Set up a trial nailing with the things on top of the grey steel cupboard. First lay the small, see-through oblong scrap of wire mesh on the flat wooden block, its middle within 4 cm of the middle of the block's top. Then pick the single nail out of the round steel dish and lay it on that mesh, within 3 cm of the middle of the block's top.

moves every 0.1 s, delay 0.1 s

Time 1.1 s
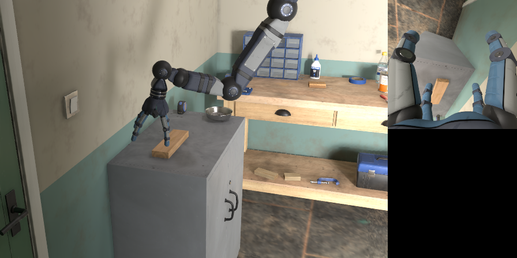C521 R457667661481598499427487568150t500414647i586500647m500586647r414500647e532625672

hold
B501496499
B504487496
B507475491
B510463487
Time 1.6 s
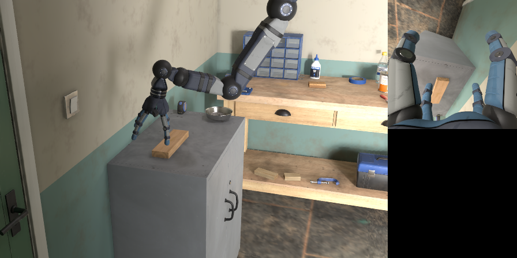C521 R457667665481598499428487568150t500414647i586500647m500586647r414500647e532625675

B512452484
B514445482
B516441481
B516440480
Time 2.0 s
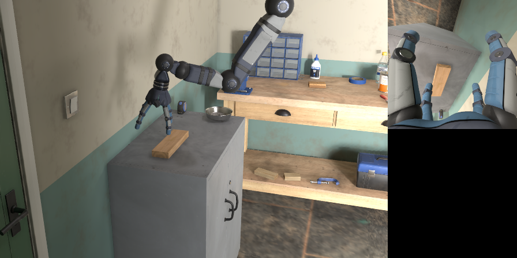C521 R458667694481598500432487572150t500414647i586500647m500586647r414500647e533625697

B515441480
B514446482
B512453484
B510462487
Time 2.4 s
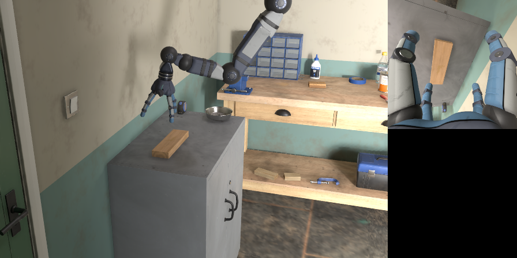C521 R461667727481598501436487576150t500414647i586500647m500586647r414500647e536625726

B507473491
B504486496
hold
hold
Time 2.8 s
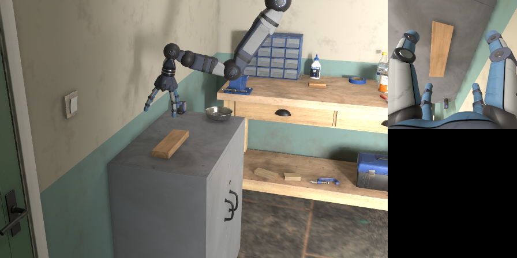C521 R463667740481598502438487577150t500414647i586500647m500586647r414500647e538626740

hold
hold
hold
hold
R500505500e500505500
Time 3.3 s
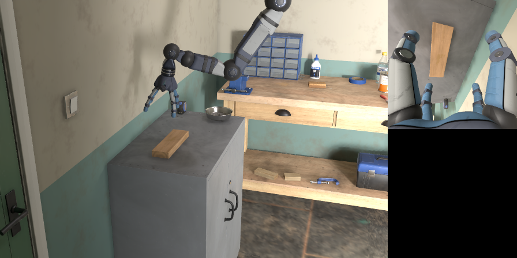C521 R463667739481598502438487577150t500414647i586500647m500586647r414500647e538626740

R500513500e500513500
R501520500e500519500
R500524500e501521500
R500525500e501521500
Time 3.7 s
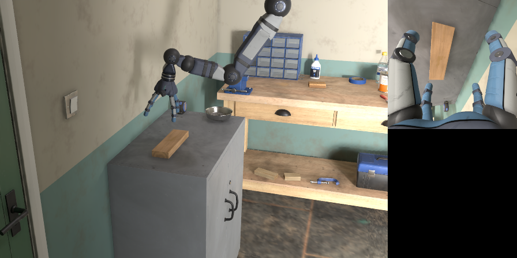C521 R463673739481598502438487577150t500414647i586500647m500586647r414500647e538630740

R500522500e501521500
R500520500e500521500
R500519500e500521500
R500516500e499520500
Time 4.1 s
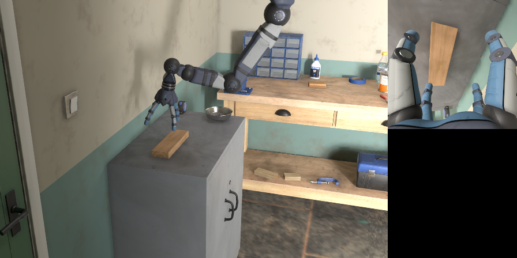C521 R463683739481598502438487577150t500414647i586500647m500586647r414500647e539640740

R500508500e498513500
R500502500
hold
hold
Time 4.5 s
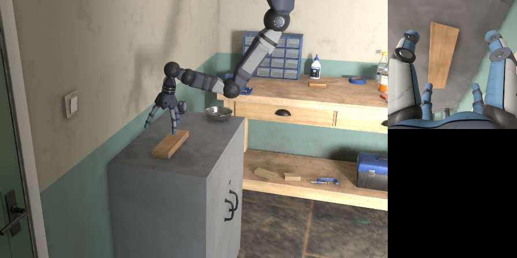C521 R463686739481598502438487577150t500414647i586500647m500586647r414500647e538645740

hold
R500503500500502498500t500501500
R501505500499504497500t500504500i496500500m500496500r504500500
R502508500498506495500t500505500i495500500m500495500r505500500
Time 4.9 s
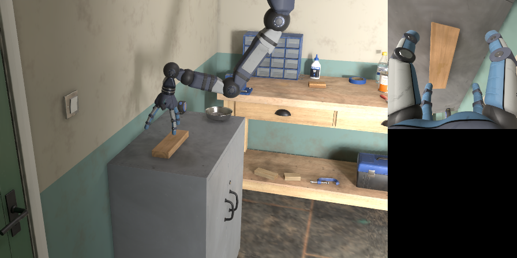C521 R463687739483599502439488578150t500415647i585500647m500585647r415500647e538645740

R503513499498508493500t500504500
R503518499498510491500t500503500i496500500m500496500r504500500
R505522500498511490500t500503501i494500502m500494502r506500502
R505525500499508493500t500516503i475500504m500475504r525500504
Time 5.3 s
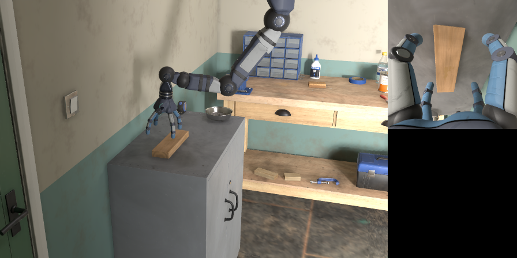C521 R465694739495600500449497586142t500421647i579500647m500579647r421500647e535643740

R504527500500505496500t500500499i500500499m500500499r500500499
R503524499t500505501i492500501m500492501r508500501
R501517500t500493498i512500497m500512497r488500497
R501510500
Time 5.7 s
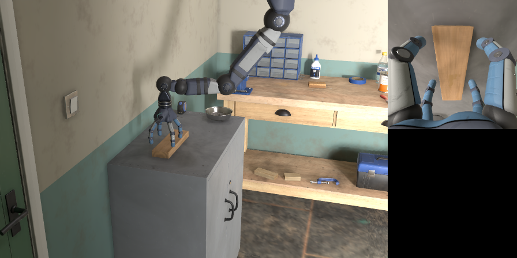C521 R466704739500600500455500589126t500427648i569500649m500569649r431500649e533642740

hold
hold
hold
hold
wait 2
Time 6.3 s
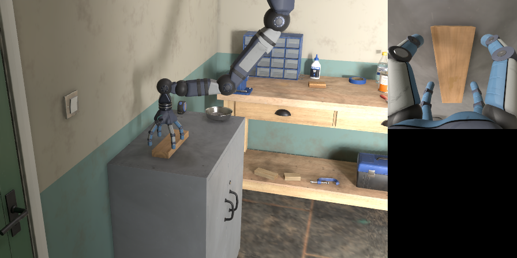C521 R466706739500600500455500589140t500422647i578500647m500578647r422500647e533642740

R499500499
hold
hold
hold
R500508500
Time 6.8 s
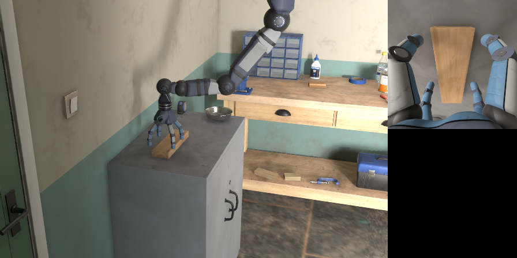C521 R466706739500600500454500589140t500422647i578500647m500578647r422500647e533642740

R500516499500501500500
R499519499
R499518499500501500500
R500511499
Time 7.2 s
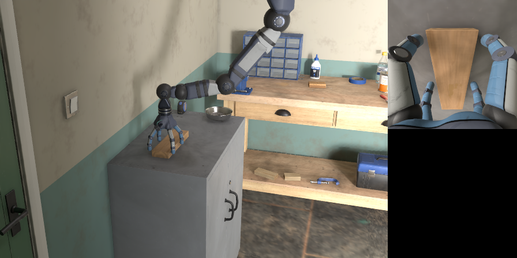C521 R466713738500600500455500590140t500422647i578500647m500578647r422500647e532641740

R500503499
hold
Rt500503500i499500500m500499500r501500500
Rt500506500i495500500m500495500r505500500
Rt500509500i492500500m500492500r508500500
Rt500510500i490500500m500490500r510500500
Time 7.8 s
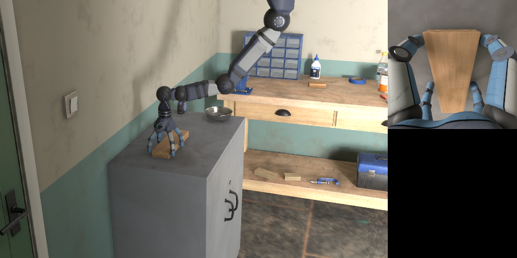C521 R466714738500600500456500590135t500425647i576500647m500576647r424500647e532641739

Rt500508500i490500500m500490500r510500500
Rt500505500i489500500m500489500r511500500
Rt500493500i496500500m500495500r505500500
Rt500504501i486499500m499486500r514501500
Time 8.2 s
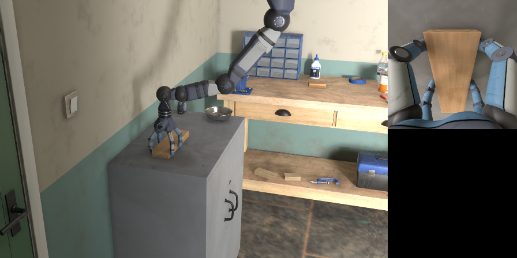C521 R466714738500600500456500590115t500434647i565500647m501566647r435500647e532641739

Rt500518501i469499498m499469498r531501498
Rt500529499i458499493m499458493r543502493
Ri461496493m496461493
Rt500526498i465490493m490465493r536510493
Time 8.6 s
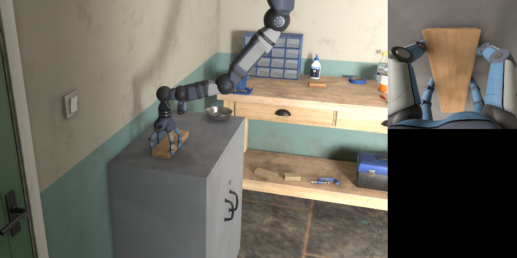C521 R466714738500600500456500590108t500434648i558504647m505559647r440495647e532641739

Ri467483493m485469494r531517494
Rt500520499i471480495m484473496r528519496
Rt500514500i478478497m483480498r521521498
R500499500t500509500i485476498m481487499r514523499
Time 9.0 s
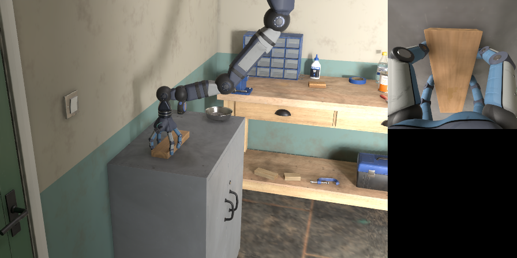C521 R466714738500600500456500590099t500438648i554510647m509553647r446490647e532641739

R499495501t500508501i487477499m481488499r513523499
R496490501t501509500i485477498m480486498r515523498
R488490504500503501500t501514500i480475496m479481497r521525496
R481493506500506500500t501520499i472472493m479473494r529526493
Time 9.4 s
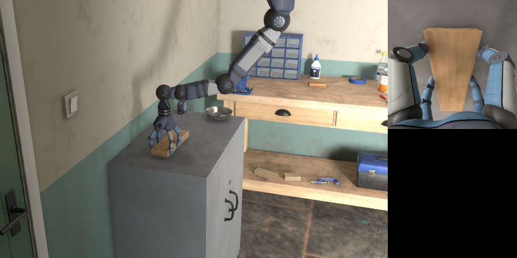C521 R465712738500600500456500590101t500437648i555509647m508555647r445491647e531641739

R481497506500507500500t501521499i471471493m478471494r531528492
R483500505500506500500t501520499i472471493m477472494r530528492
R491506504t501518499i473472494m476473494r529527493
R495508502t501512501i479479497m483478497r523520497
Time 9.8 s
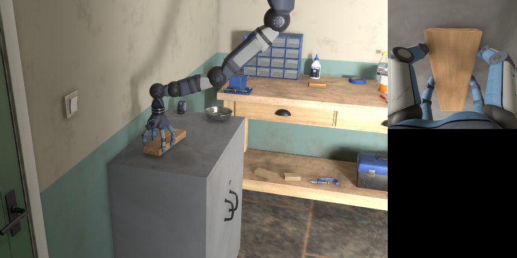C521 R458712740500600499465500593100t500438648i555509647m508554647r445492647e523633741

R500507500t500505500i492495500m497493500r508504500
Rt500500499i500501500m500501500r499500500
Rt500499500i501500500
R500500500m499501500r499501500
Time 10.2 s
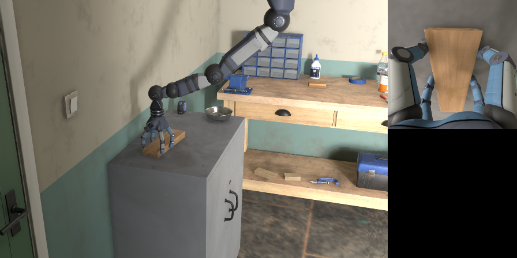C521 R457714741500600500465500594103t500436647i556511647m510556647r444490647e520630740

Rt500499500i501498500r499502500
Rt500498500i503498500m498503500r497502500
Rt500494499i509496500m496510500r490504500
Rt500490499i515495499m493516499r485507499
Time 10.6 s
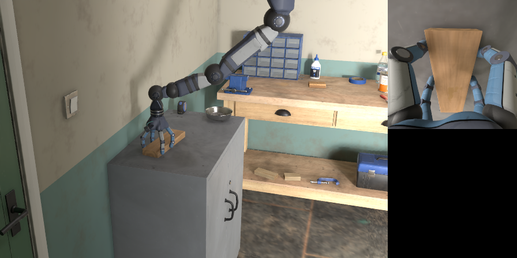C521 R457714741500600500465500594108t500434647i559510647m509558647r442491647e520630741

Rt500490499i515492499m493515499r485507499
Rt500492500i511493500m495511500r489505500
Rt500497500
Rt500501500i502498500r498501500
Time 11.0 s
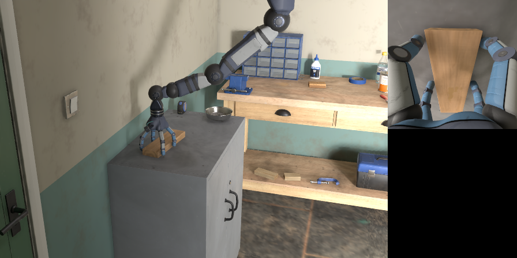C521 R457714741500600500465500594137t500422647i575501647m501575647r425499647e520630741

Rm499500500r500501500
hold
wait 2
R500492500
R500483500t500502500i498500500m500499500r501500500
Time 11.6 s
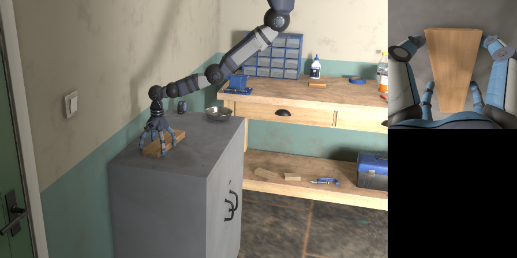C521 R457714741500600500465500594135t500424647i576500647m500576647r424500647e520630741

R502477498500500501500t500505500i495500500m500495500r505500500
R503474497500500503500t500508500i492500500m500492500r508500500
R506482496500500509500t500510500i490500500m500490500r510500500
R507491495499501516500t500508500i489500500m500489500r511500500
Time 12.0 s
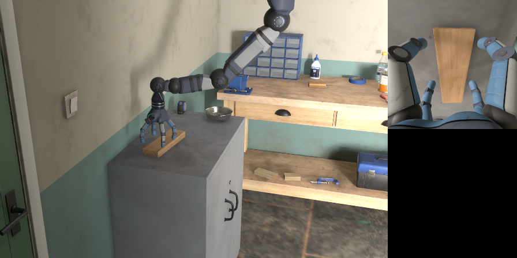C521 R457704740495600500465498594123t500431647i570500647m500570647r430500647e526636740

R513496492498505518500t500506500i489500500m500489500r511500500
R515496489497509518500t500505500i489500500m500489500r511500500
R515497489496512515500t500505500i489500500m500489500r511500500
R515497489494514512500t500507500i488500500m500489500r511500500
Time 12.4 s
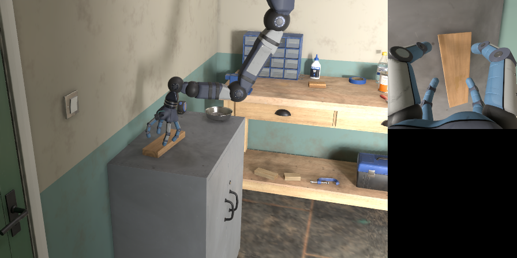C521 R462701736470595499475493597101t500439647i556500647m500557647r443500647e545649738

R513496488492516510500t500508500i488500500m500488500r512500500
R514498489491517508500t500508500i488500500m500488500r512500500
R513497490490517507500t500508500i488500500m500488500r512500500
R513497489490516506500t500509500i490500500m500489500r511500500
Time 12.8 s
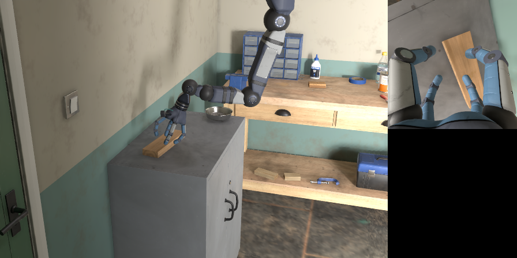C521 R467700732458591498497501600081t500447647i544500647m500545647r455500647e559654738

R513497489490516505500t500510500i495500500m500494500r506500500
R513497489489516504500t500511500i497500500m500496500r504500500
R512498489489515507500t500505500
R512499490490514510500t500506498i488500496m500488496r512500496
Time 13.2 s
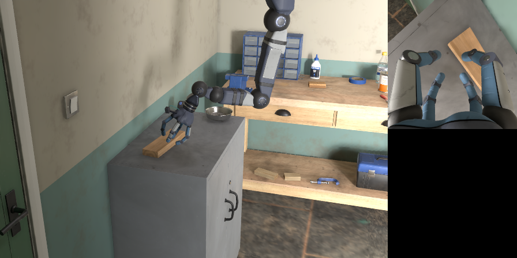C521 R473698727449586495524520595057t500461647i535500647m500535647r465500647e569657738

R513500490490513512500t500501500i499500500m500499500r501500500
R513501490489512512500t500504501
R514504489488511512500t500507499i492500498m500493498r507500498
R514507488488509511500t500500501i502500500m500503500r497500500
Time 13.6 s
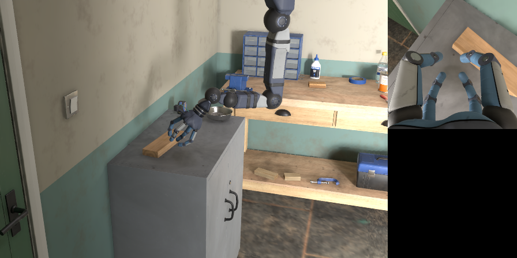C521 R478698723436576494536537586051t500464646i531500646m500531646r469500646e583658740

R514514489492504507500t500501500i501500500m500501500r499500500
R511519490495500502500t500498501i506500502m500506502r494500502
R506521494
R503518498500499500500
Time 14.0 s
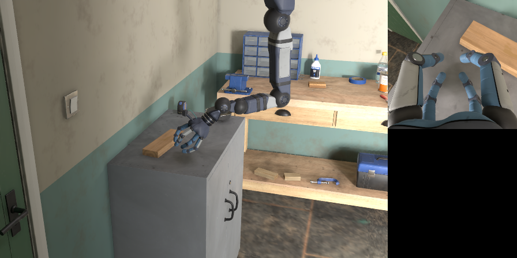C521 R483704718428568489538552577049t500466647i532500646m500532646r468500646e592657744

R501511500m500501500r499500500
hold
hold
hold
R500500500
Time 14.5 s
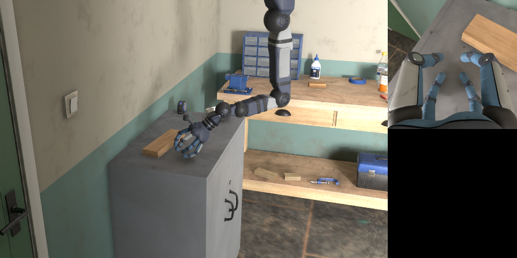C521 R484708718428568489537552577051t500466647i533500647m500533647r466500647e592657744

R500502500
R500504500
R500505500
R500506500
R500506500
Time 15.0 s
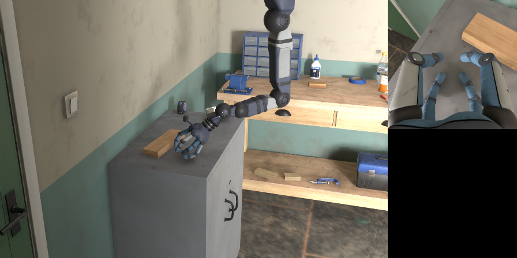C521 R484709718428568489537552577051t500466647i533500647m500533647r466500647e592657744

R500505500
R500504500
R500505500
R500505500
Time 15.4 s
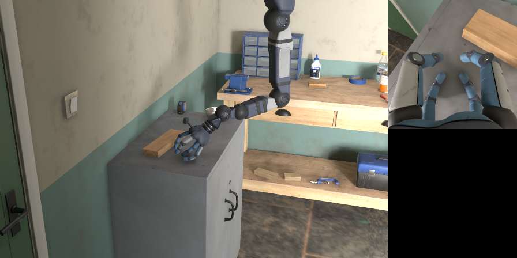C521 R484712718428568489537552577051t500466647i533500647m500533647r466500647e592657744

R500505500
R500500500m499501500
hold
hold
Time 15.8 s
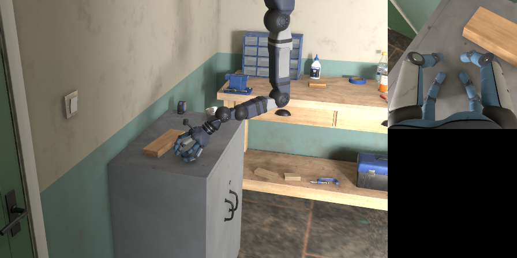C521 R484713718428568489537552577050t500466647i533500647m502532646r468498646e592657743

Rr499501500
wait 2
R500502500m499501501r498501501
R501503499499499500500
R504503494499497500500m499502501
R508503488500496500500
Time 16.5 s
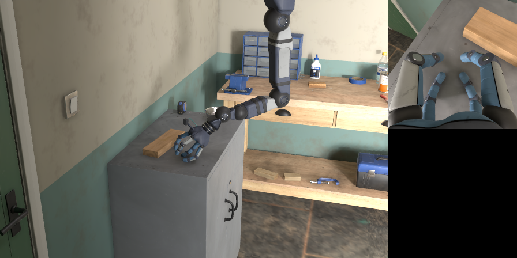C521 R484713717428568488536552577050t500466647i533500647m501532646r468499646e592657743

R513502481500494500500
R517502476500491500500m497503501r496502501
R518502473500489500500m496503501
R518502473500489500500r495502501
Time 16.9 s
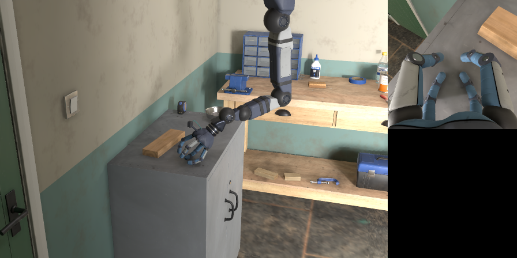C521 R488713710429568482529552580050t500466647i533500647m502533647r468499646e594657745

R519502473500489499500m496504500
R519503473500488499500
R518503472500489500500m496504500r495502501
R518503473500490500500
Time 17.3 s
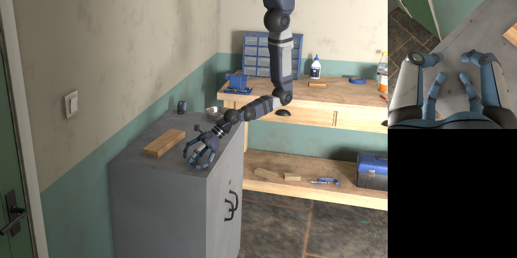C521 R496713697433568469514552584051t500466647i533500647m501533646r468500646e596657747

R515502478500492499500m495503501r494502501
R511502485499494499500
R507497491r494502501
R505493497500499500500t500502500i498500500m498501501r499501501
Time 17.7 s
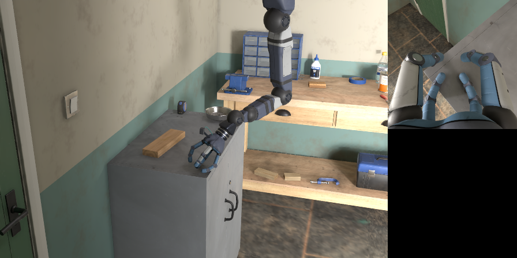C521 R502713688437568463506552585052t500466647i533500647m499534646r466500646e595657749

R506492499500501501500t500504500i497500500m501496500r505499500
R512494497499502501500m503494500
R522498495498504502500t500504499i495500499m502495499r506499499
R530501494498506503500t500501500i499500500m501498500r502500500
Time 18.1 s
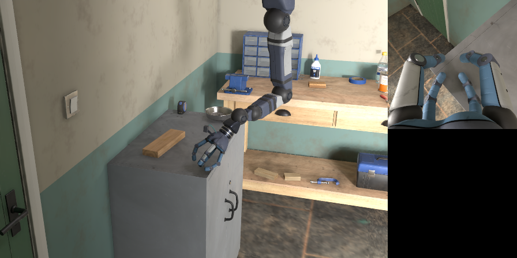C521 R506710687435567464507553585045t500470647i530500647m499531647r468500647e596656752

R533503495499507503500r501500500
R532503495499506503500
R529502495499506503500
R524502496499505502500
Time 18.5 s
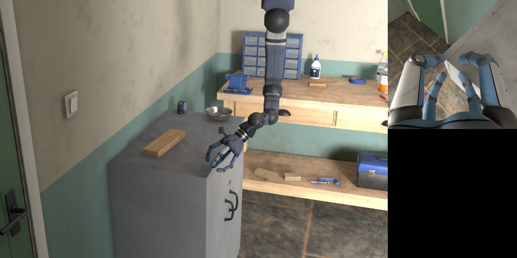C521 R520711685429563468512555582044t500470647i529500647m500530647r470500647e587655761

R517501496500503501500
hold
R502501500500501500500
R500500500
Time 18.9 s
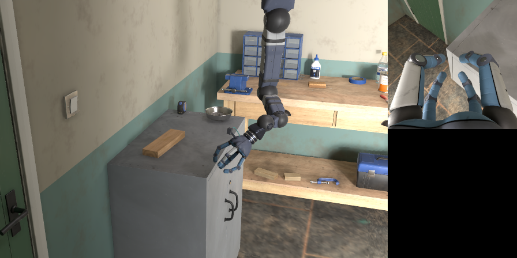C521 R526711684427561470514556582044t500470647i529500647m500530647r470500647e580656758

hold
R499503500
R499510504501499500500
R498516506501498500500
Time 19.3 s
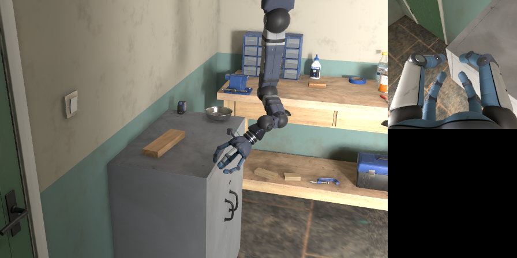C521 R525711685427561471514556581044t500470647i529500647m500530647r470500647e581656757

R495519506500498500500
R492517503500498500500t500503500i497500500m500497500r503500500
R488509499t500502499i498500499m500498499r502500499
R488503496t500506498i491500497m500491497r509500497
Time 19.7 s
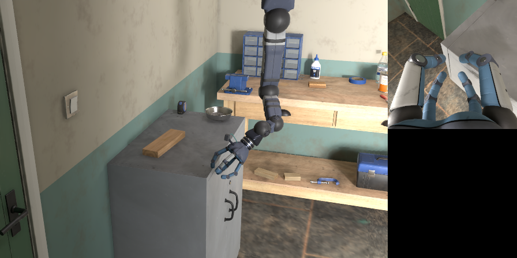C521 R523719687427561469512555582041t500472647i528500647m500529647r471500647e582656759

Rt500502500i498500500m500498500r502500500
Rt500501500i498500500m500498500r502500500
R500499500t500507498i491500497m500490497r510500497
Rt500501501i500500501m500500501r500500501
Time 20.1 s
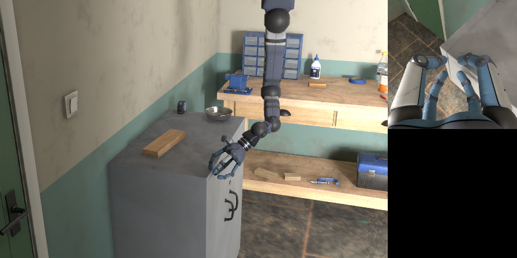C521 R520719686427561469512556582034t500475646i524500646m500525646r475500646e584656758

R500500500t500503501i498500501m500498501r502500501
Rt500502501i500500502m500500502r500500502
Rt500504500i497500501m500497501r503500501
Rt500505500i496500500m500496500r504500500
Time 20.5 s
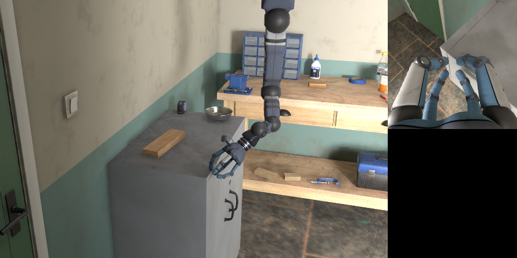C521 R520719686427561469512556582025t500480646i521500646m500521646r479500646e585656758

Rt500504500i495500500m500495500r505500500
Rt500504500i495500500m500495500r505500500
Rt500504500i495500500m500495500r505500500
Rt500504500i495500500m500495500r505500500
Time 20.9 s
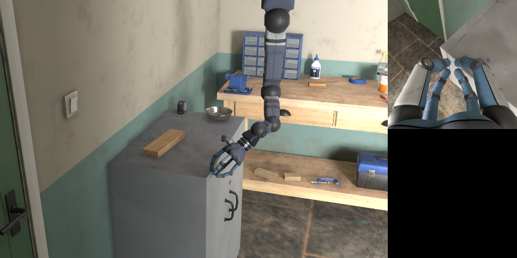C521 R520719686427561469512556582015t500485646i516500647m500516647r484500647e585656758

Rt500504500i495500500m500495500r505500500
Rt500505500i494500500m500494500r506500500
Rt500505500i493500499m500494499r506500499
Rt500506500i492500499m500493499r507500499
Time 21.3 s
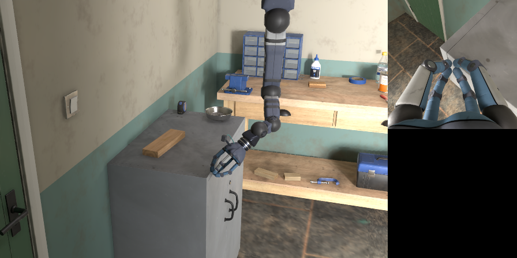C521 R520719686427561469512556582008t500488647i513500648m499512648r488500648e585656758

Rt500503499i497500498m501492498r508499498
Rt500502498m501491498r509499498
Rm501490499r507499498
Rt500510496i487501494m501489494r511499494
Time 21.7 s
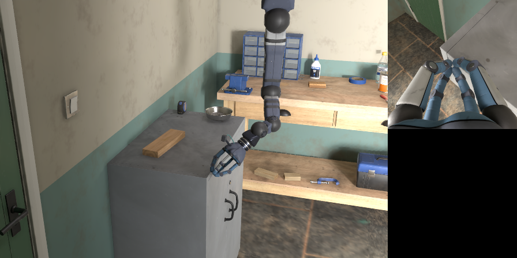C521 R520719686427561469512556582005t500488648i513499648m499509649r490501649e584656758

Rt500516492i478502488m501481487r520499487
Rt500521488i471502482m501474480r527499481
Ri474501484
Rm500474482
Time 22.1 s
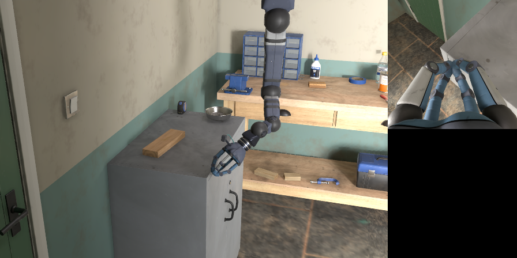C521 R520719685427561469512556582000t500492647i509499647m500508648r492501648e585656758

Rt500517490
hold
hold
hold
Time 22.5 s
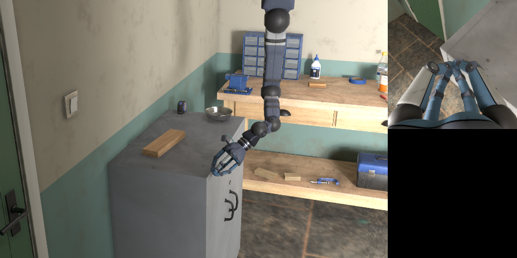C521 R520719686427561469512556582000t500493646i509499646m500508648r491502648e585656758

hold
hold
hold
hold
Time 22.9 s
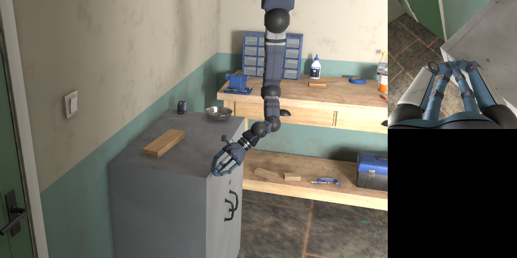C521 R520719686427561469512556582000t500493646i509499647m500508648r491502648e585656758

hold
hold
hold
hold
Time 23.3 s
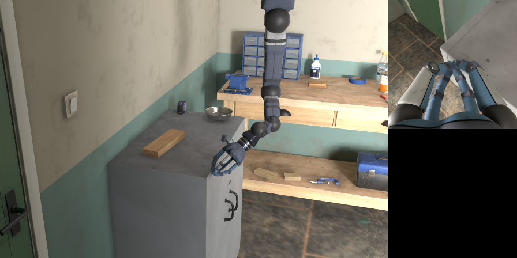C521 R520719686427561469512556582000t500493647i508499646m500509648r492502648e585656758

R500492500
R500482500500499500500
R500471501499498501500
R499462501498497503500
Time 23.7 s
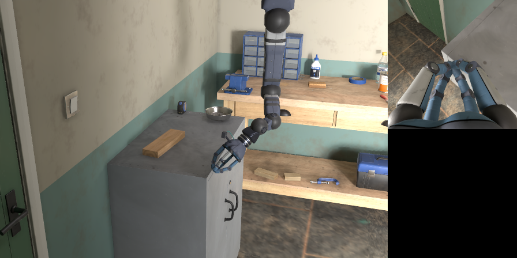C521 R520714685428561468511556582000t500493647i508499646m499509648r491502648e585656760

R496458504498497503500
R492457508499497503500
R486460515499499504500
R481465522498503503500
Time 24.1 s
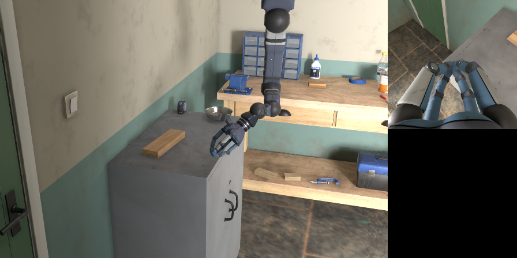C521 R518695688427557463504558581000t500493647i508500646m498509648r491501648e586654766

R473474531499508502500r526499483
R470482536500512501500m502474482
R467490538500513500500
R466497538500512500500
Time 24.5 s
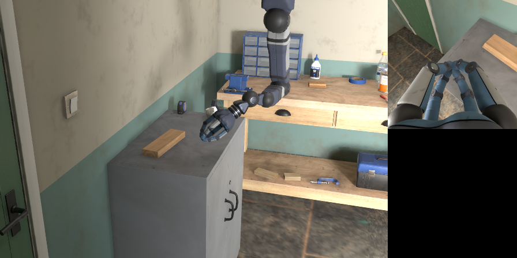C521 R506685702422556473514559580000t500493647i507500646m498508648r491500647e596653766

R466500540500511500500
R465500542500511500500
R465500542500511499500
R466501542500510500500
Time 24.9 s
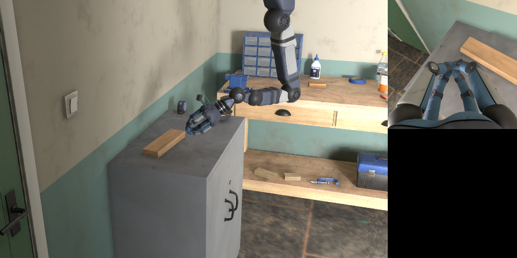C521 R493685718419556485526558577000t500493647i507500646m497508648r491500648e605654751

R468503540500510500500
R470504536500510499500
R476504528500509499500
R484504519501507500500
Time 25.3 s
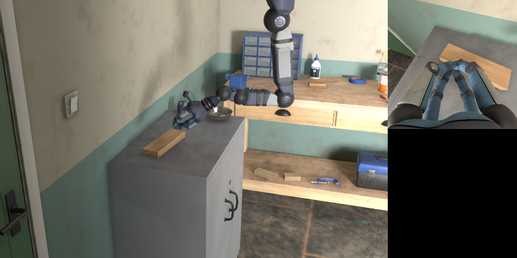C521 R477686736418557498539558571000t500493647i507500646m497508648r491500648e596657741

R493502510501504500500
R498500503500502500500
hold
R500500500
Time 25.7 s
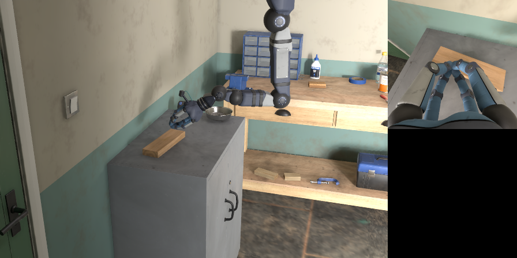C521 R474687740418557503543558569000t500493647i507500646m497508648r491500648e592657741

hold
R500501500
R500507500500500499500
R500514500500500498500
R500521501500500498500
R500526501500501498500
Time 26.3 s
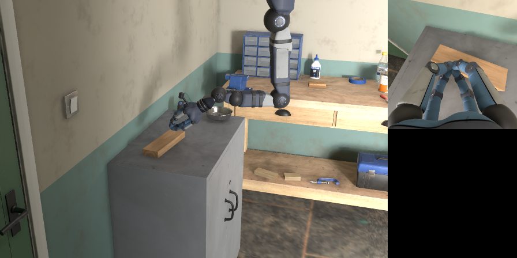C521 R474690740419559503544557569000t500493647i507500646m497508648r491500648e592658741

R500529501500501497500
R500529500500500496500
R500526501500500497500
R500522501500500497500
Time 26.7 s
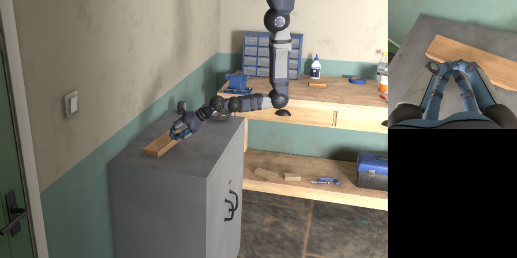C521 R474703741422562503547555569000t500493647i507500646m497508648r491500648e590658741

R500517500
R501513500i477500485
R501508500t500510493i485500490m503483488r518500488
Rt500494498i503500497m502502496r500500496
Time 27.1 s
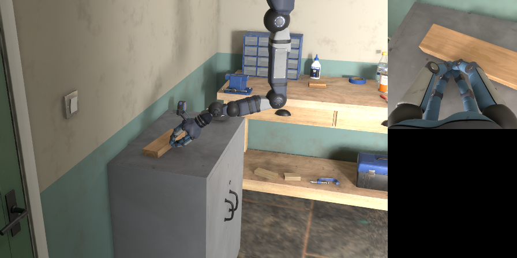C521 R474710741423564503548554569000t500493647i507500646m498508648r491500648e588658741

Rt500483500i517500500m502516499r485500499
Rt500481501i520501502m503519500r483500500
Rt500483501i519501502m502518501r483499501
R500500500t500494500i508500501m501508501r492500501
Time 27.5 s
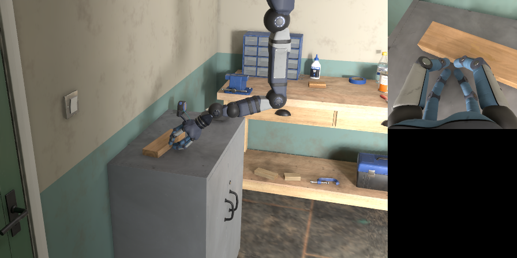C521 R474711741423564503548554569025t500478646i519500646m499519646r480500646e588658741

Ri502500500r498500500
Rt500502500m500499500
hold
hold
hold
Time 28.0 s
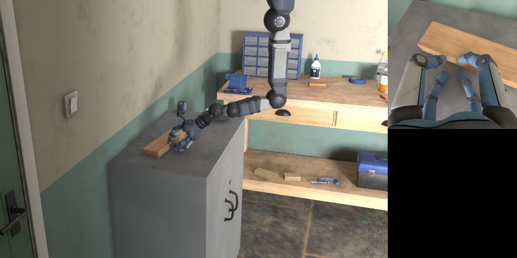C521 R474711741423564503548554569037t500473646i527500646m500527647r473500647e588658741

hold
hold
hold
R500500501
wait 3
R508500499499501500500
R516498498
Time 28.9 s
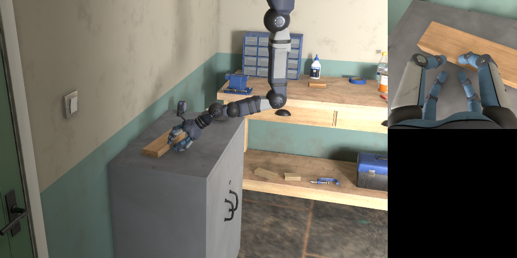C521 R474711741423564503548554569037t500473646i527500646m500527647r473500647e588658741

R518486498499500500500
R513471500498500500500
R509461507498503500500
R506457516498506500500
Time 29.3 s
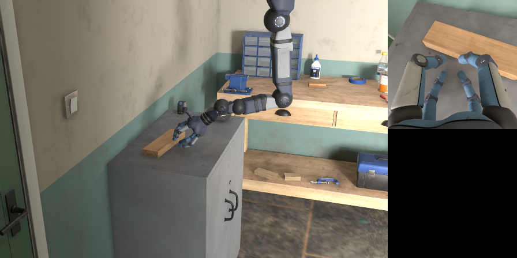C521 R480707740423564503549555568037t500473646i527500646m500527647r473500647e595657741

R507466530499509500500
R509477543499513500500
R511485549499515500500
R512488551500515500500
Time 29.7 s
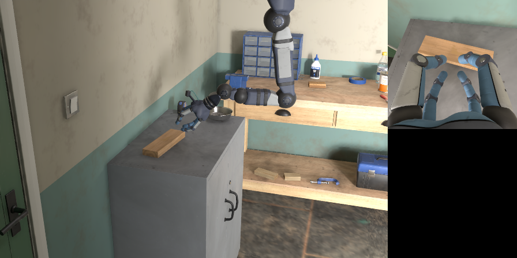C521 R484690753424564511557557559037t500473646i527500646m500527647r473500647e598657739

R513489551500515500500
R515490549500516500500
R519491548501516500500
R523492547501515500500
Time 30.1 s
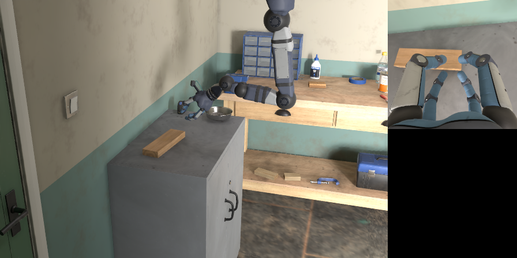C521 R490685775429565528569557544037t500473646i527500646m500527647r473500647e597657736

R526492546501515500500
R529493544501515499500
R532494542501515499500
R534495541501515499500
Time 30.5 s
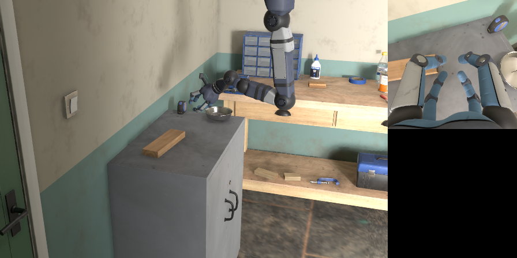C521 R502682795437565543577557528037t500473646i527500646m500527647r473500647e596657733

R537496539501515499500
R538496538501515499500
R539497537501515499500
R539497536501515499500
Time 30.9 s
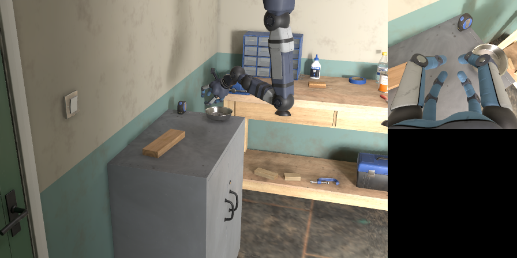C521 R517680812449565557582556511037t500473646i527500646m500527647r473500647e593657730

R539497533501514499500
R536498529501512499500
R528499522501509499500
R519499515500506499500
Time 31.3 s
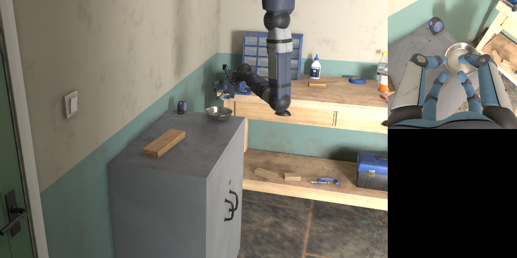C521 R534679827462565566583555494037t500473646i527500646m500527647r473500647e589657730

R510499507500503499500
R504500503
hold
hold
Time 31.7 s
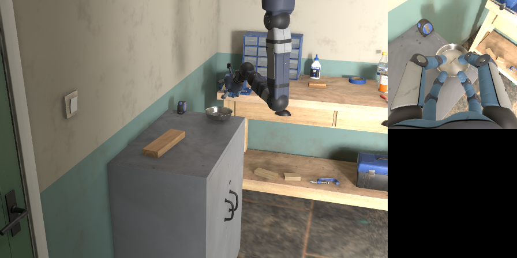C521 R539678831466565568584554490037t500473646i527500646m500527647r473500647e588657730

hold
Rt500491503i511500503m500508503r488500503
Rt500473506i539500505m500527506r460500505
Rt500454503i566500495m500546503r434500495
Rt500454498i571500481m500549497r430500481
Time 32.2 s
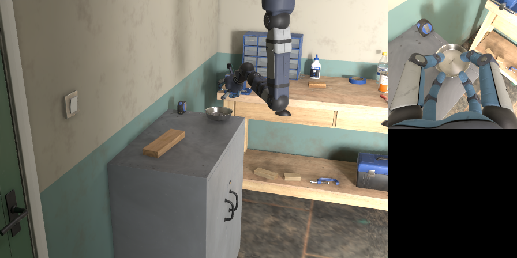C521 R539678831466565568584554490058t500462650i541500650m500536650r459500651e588657730

Rt500470495m500534494r452500479
Rt500484495i524500485
Ri511500492r489500492
Rr495500497
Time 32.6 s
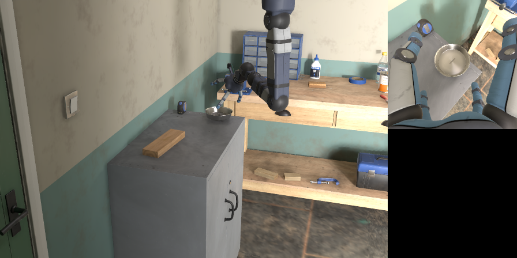C521 R539678831466565568584554490150t500416648i609500634m500584648r391500633e588657730

Rt500502500r497500498
R500500500499501500500t500510500m500496500
R499501501497501499500t500513500m500493500
R498502503495500498500t500511500m500490500
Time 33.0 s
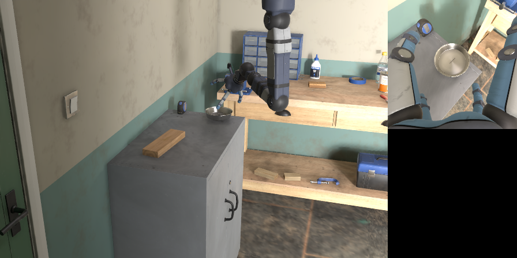C521 R539678831467565568584554489150t500418647i615500629m500584647r386500630e588657731

R498504504493500496500t500508500m500490500
R498505505490500495500t500506500m500490500
R496507506488500495500t500505500m500490500
R496511509487501495500t500505500m500489500
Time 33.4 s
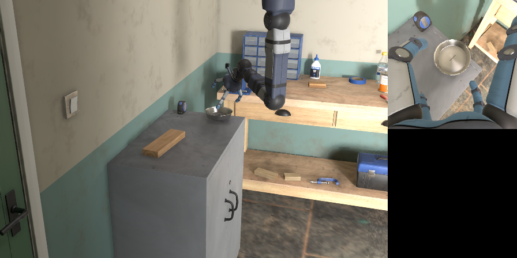C521 R538680832470574561586548484125t500431647i615500629m500572647r386500629e584658738

R495516512487502495500t500505500m500489500
R494518514487502494500t500506500m500489500
R493518514487502494500t500507500m500489500
R493517514486501494500t500507500m500489500
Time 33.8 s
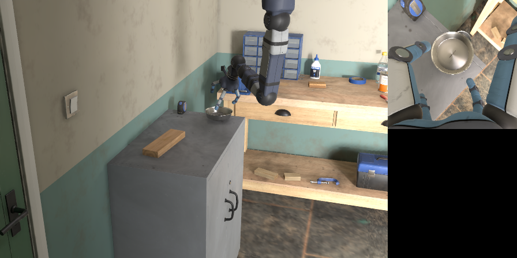C521 R536687837478586546589537474105t500437647i615500629m500558647r386500629e578657752

R493516512486501495500t500507500m500489500
R494514511487501495500t500507500m500489496
R495514510488500494500t500507500m500488492
R496512509488500494500t500508500m500489488
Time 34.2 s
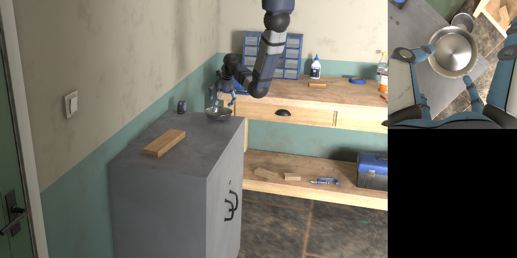C521 R534695842486595528591523466082t500446647i615500629m500545646r386500629e570653766

R496511507487500494500t500510497m500490489
R497509505488500494500t500511493m500490493
R498507504489500494500t500511490m500490497
R499508503491501496500t500510489m500489499
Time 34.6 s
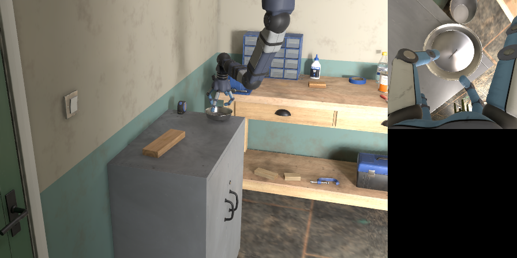C521 R532700844495599509593508463056t500459644i615500629m500531633r386500629e564646779

R498509504495500498500t500510493m500489500
R498512502498500499500t500508496m500495500
R499516502t500507499m500495500
R499518502t500505500
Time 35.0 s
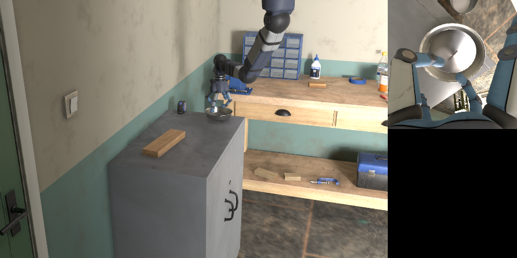C521 R532704845500600500593500462031t500471633i615500629m500519633r386500629e561642785

R500518501t500505500m500497500
R500517500t500505500
R500514500t500506500
R500509500t500505500
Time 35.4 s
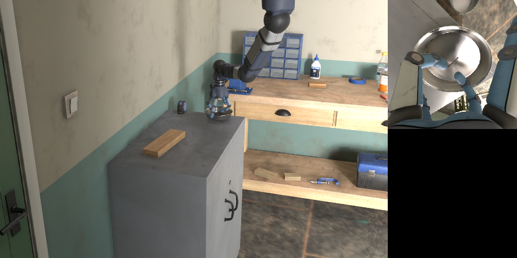C521 R531712846500600500593500462022t500478633i615500629m500516633r386500629e561641786

Rt500500499m500498499
Rt500502498i499500501m500494497r501500501
Rt500502500i500500499m500501500r500500499
Rt500504499i499500501m500497498r501500500
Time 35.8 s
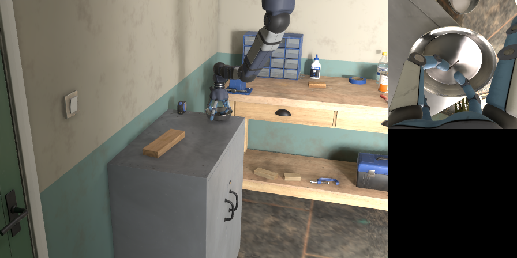C521 R531714846500600500593500462016t500482632i614500629m500514632r386500629e561641786

R500502500t500501501i501500499m500503502r499500499
R501504501i503500497
R501504502499499500500i502500498r497500498
R501504502i502500498r496500496
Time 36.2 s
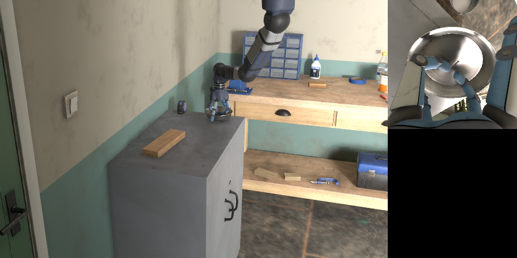C521 R532715846500600500593500462014t500484632i613500631m500515632r388500632e561641787

R501504502500500500500i503500497r498500498
R501505500i503500497
R500504499
R500504500
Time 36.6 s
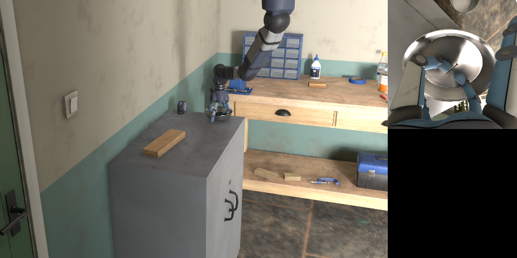C521 R532717847500600500593500463015t500484633i613500631m500515633r386500629e561640788

R500506499
R500500499m500501501
hold
Rt500499501
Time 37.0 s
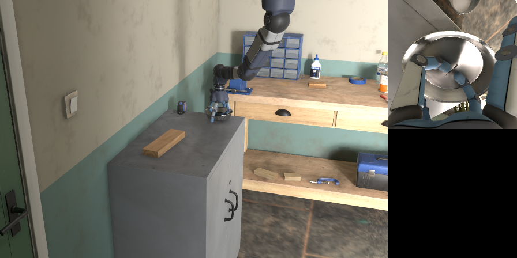C521 R532717847500600500593500463014t500485632i612500631m500515632r385500629e560640788

R500500500
hold
Rm500501501
Rt500502501i502500498m500498501
R500501500t500505500m500495500
hold
Rt500505500m500495500
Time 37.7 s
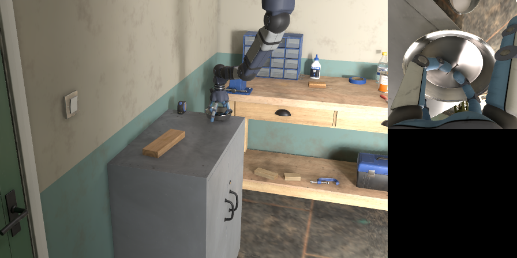C521 R532717847500600500593500463008t500488632i612500632m500512632r385500629e560640788

Rt500504500m500495500
R500502500t500504500
Rt500504500m500496500
Rt500501500m500499500
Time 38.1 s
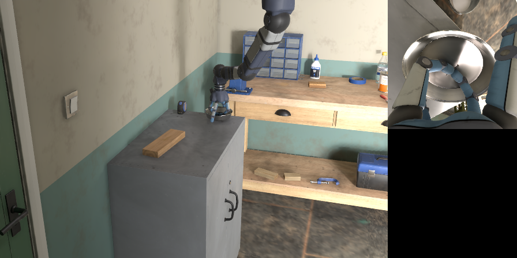C521 R532717847500600500593500463000t500493632i612500632m500507632r385500629e560640788

R501501499t500502498i500500499m500496497r505500504
Ri497500503r506500505
Ri495500504m500495497r506500505
Ri496500503m500496498r506500505
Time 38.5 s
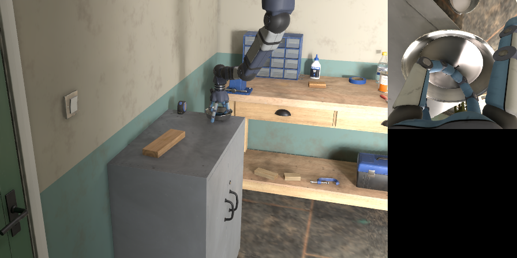C521 R532717847500600500593500463000t500494631i609500634m500506631r390500633e560640788

Rt500502499i496500503r506500505
Ri496500503r507500505
hold
R500499500
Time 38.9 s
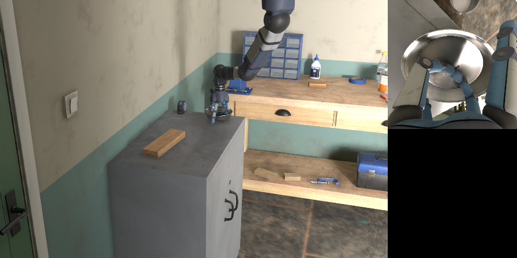C521 R532717846500600500593500463000t500494631i604500638m500506631r397500638e560640788

R500495500i499500500r503500502
R500491500502500501500
R500491499507499503500t500502499r503500502
R501490498514499506500i496500502r502500501
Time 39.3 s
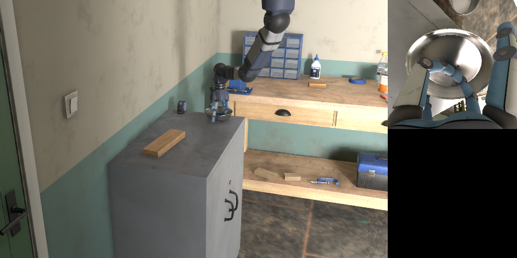C521 R532715847499600503593502463000t500494631i602500639m500505631r400500641e561641787

R501484497520498509500i494500503r501500500
R498476494524495510500
R492469486523491509500i495500502m500496498r502500501
R484468476519488508500r503500502
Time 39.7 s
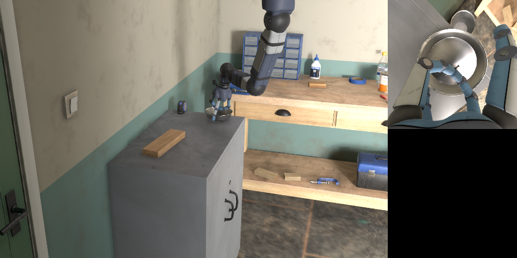C521 R531706845485594531593524473000t500495631i596500642m500505632r402500641e569652769

R477474468514486505500
R472481462509485503500
R468485461507484502500
R469487461507483502500
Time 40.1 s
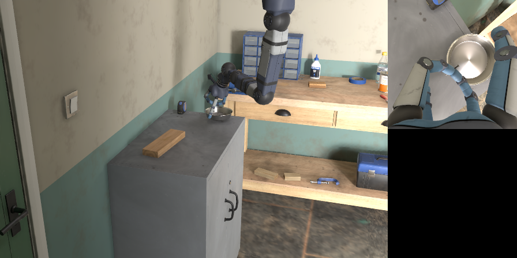C521 R521695831470585543594534498000t500494632i594500643m500505632r405500643e576657752

R469488459508483503500t500503498m500496497r499500499
R469489458509483505500
R469492458510483507500r500500499
R469495459510483508500r501500500
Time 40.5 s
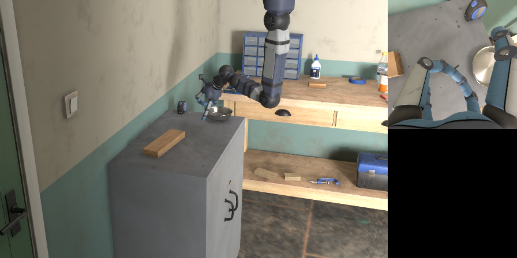C521 R507690814455577544589537526000t500494632i594500643m500505632r405500643e581658742

R469498459508482505500
R468500459505481501500
R468503459502481497500
R468506460500482493500
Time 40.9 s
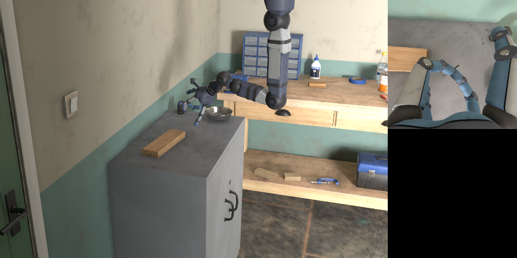C521 R494689796440571538577537553000t500494632i594500643m500505632r405500643e587658738

R468509460499482490500
R468511461499482488500
R469513461498482486500
R469514461498482486500
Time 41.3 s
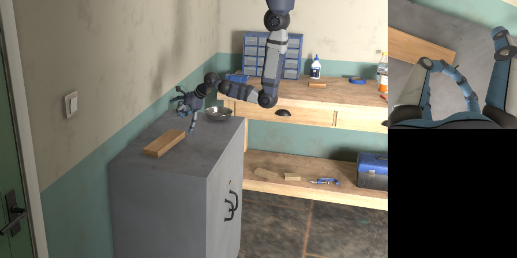C521 R480694779444580521565526572000t500494632i594500643m500505632r405500643e578658742

R469515461499483488500
R470516461500485489500
R473517465499485484500
R477518472498487478500
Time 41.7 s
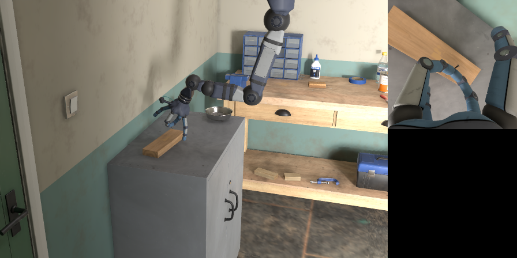C521 R468701762457590508549515586000t500494632i594500643m500505632r405500643e562655744

R484518484497491475500
R491516490497495475500
R496512497498497480500
R499507499498499487500
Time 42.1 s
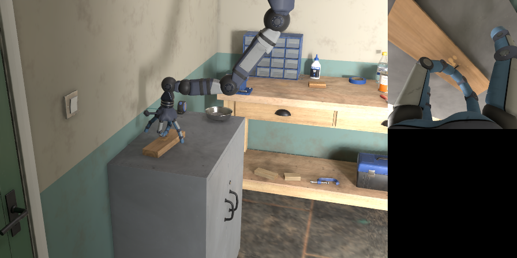C521 R462709755491600501541503591000t500494632i594500643m500505632r405500643e537644746

R502504499499500493500
R501501500
hold
hold
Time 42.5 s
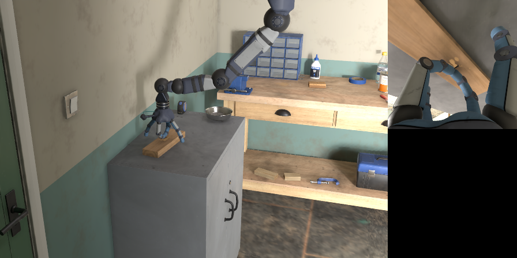C521 R463710755500600500541500591000t500494632i594500643m500505632r405500643e528638747

R500502500
R500505500
R500506500
R500505500t500502499m500497498
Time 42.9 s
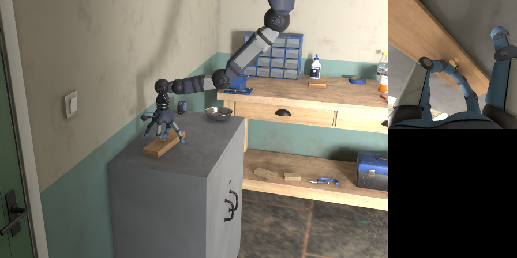C521 R463712755500600500541500591000t500494632i594500643m500505632r405500643e528637747

R500503500500499501500t500501499m500499499
Rt500499500m500501500
R500501500500500500500
Rt500498500m500502500
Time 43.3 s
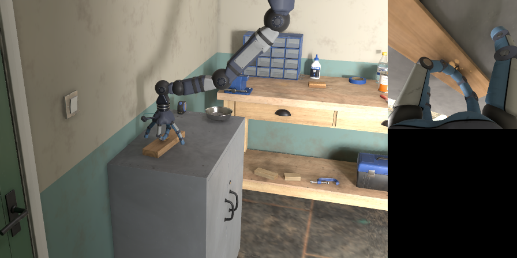C521 R463713755499600500540500592000t500494632i594500643m500506632r405500643e528638747

hold
Rt500496500i503500499m500504500r497500499
Rt500493500i512500494m500507500r489500494
Rt500493501i515500491m500508501r486500491
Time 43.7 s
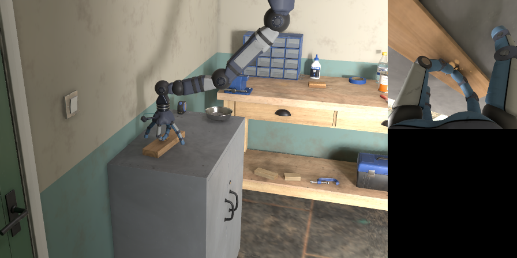C521 R463713755500600500540500591000t500492632i594500642m500508632r405500642e528637747

Ri514500491r488500491
Ri509500493r490500493
Rt500499500i506500495r493500495
hold
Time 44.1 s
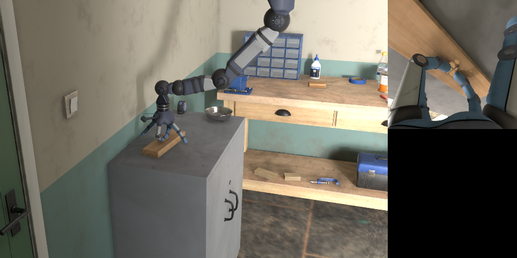C521 R463713755500600500540500591013t500485633i611500633m500515632r390500633e528637747

Ri502500498m500501500
hold
Ri501500499r498500498
Rr498500498
R500498500
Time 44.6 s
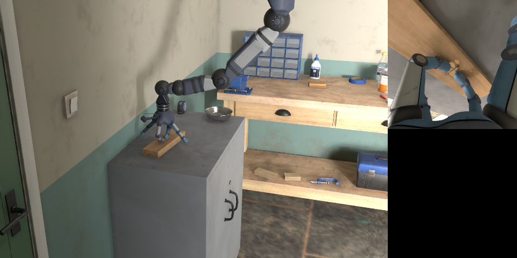C521 R463713755500600500540500591015t500485632i614500629m500515632r387500631e528637747

R500492500
R501486500500500501500t500498500m500502500
R502485500501500504500t500494500m500505500r497500497
R504488500501500507500t500491500m500508500
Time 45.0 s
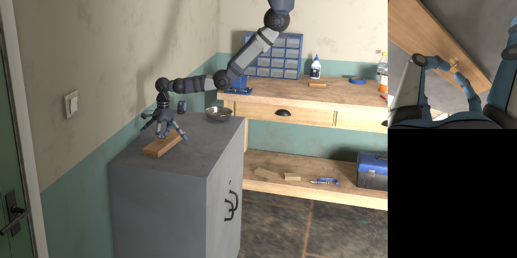C521 R463709755498600500540501592017t500483632i614500629m500517632r387500631e529639747

R505490500501500512500t500490500m500511500
R507490499502500516500t500489501m500512500
R510489498502500517500t500490504m500512504
R512486499502500518500t500489508m500512508
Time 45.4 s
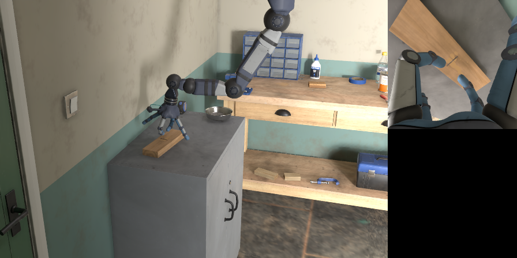C521 R465704755479598503540506592042t500470633i614500629m500529632r387500631e542647745

R513483498502500518500t500489510m500512511
R515481498502500518500t500489509m500511510
R517477498503500518500t500492506m500509506
R520474498503500518500
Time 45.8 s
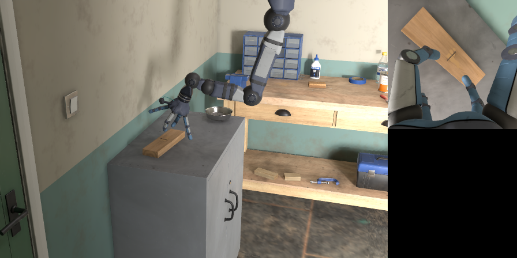C521 R470695754454588506537514592071t500456645i614500629m500544645r387500631e561655743

R522469497502500517500m500502501
R524465497502500516500
R524465497502500513500
R522468497501500509500
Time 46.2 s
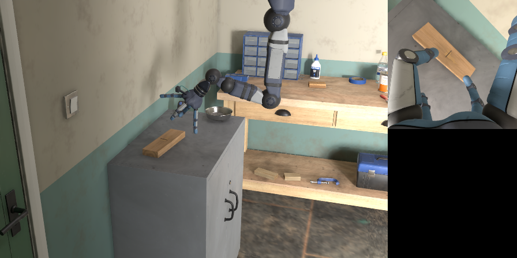C521 R480681753434574508533519592078t500453647i614500629m500547647r387500631e581658741

R514479498501500507500
R507491499501500506500
R502497500
hold
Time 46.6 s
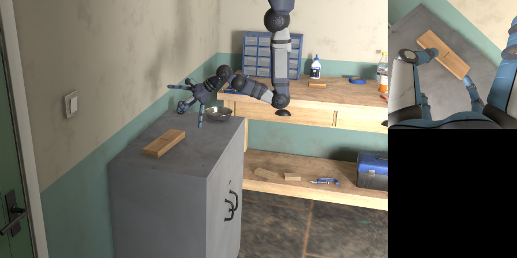C521 R485673752427567509531521593078t500453647i614500629m500547647r387500631e591658740

hold
hold
hold
hold
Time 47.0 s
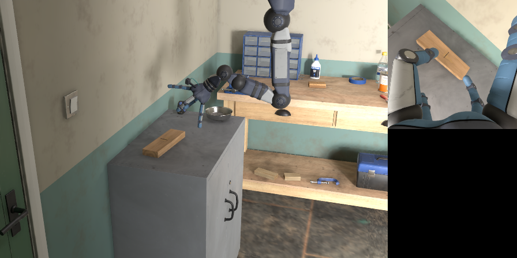C521 R485673752427567509531521593078t500453647i614500629m500547647r387500631e592657740

hold
hold
hold
hold
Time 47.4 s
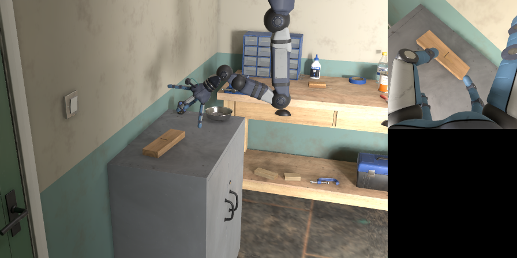C521 R485673753427567509531521593078t500453647i614500629m500547647r387500631e592657740

hold
hold
hold
hold
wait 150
done
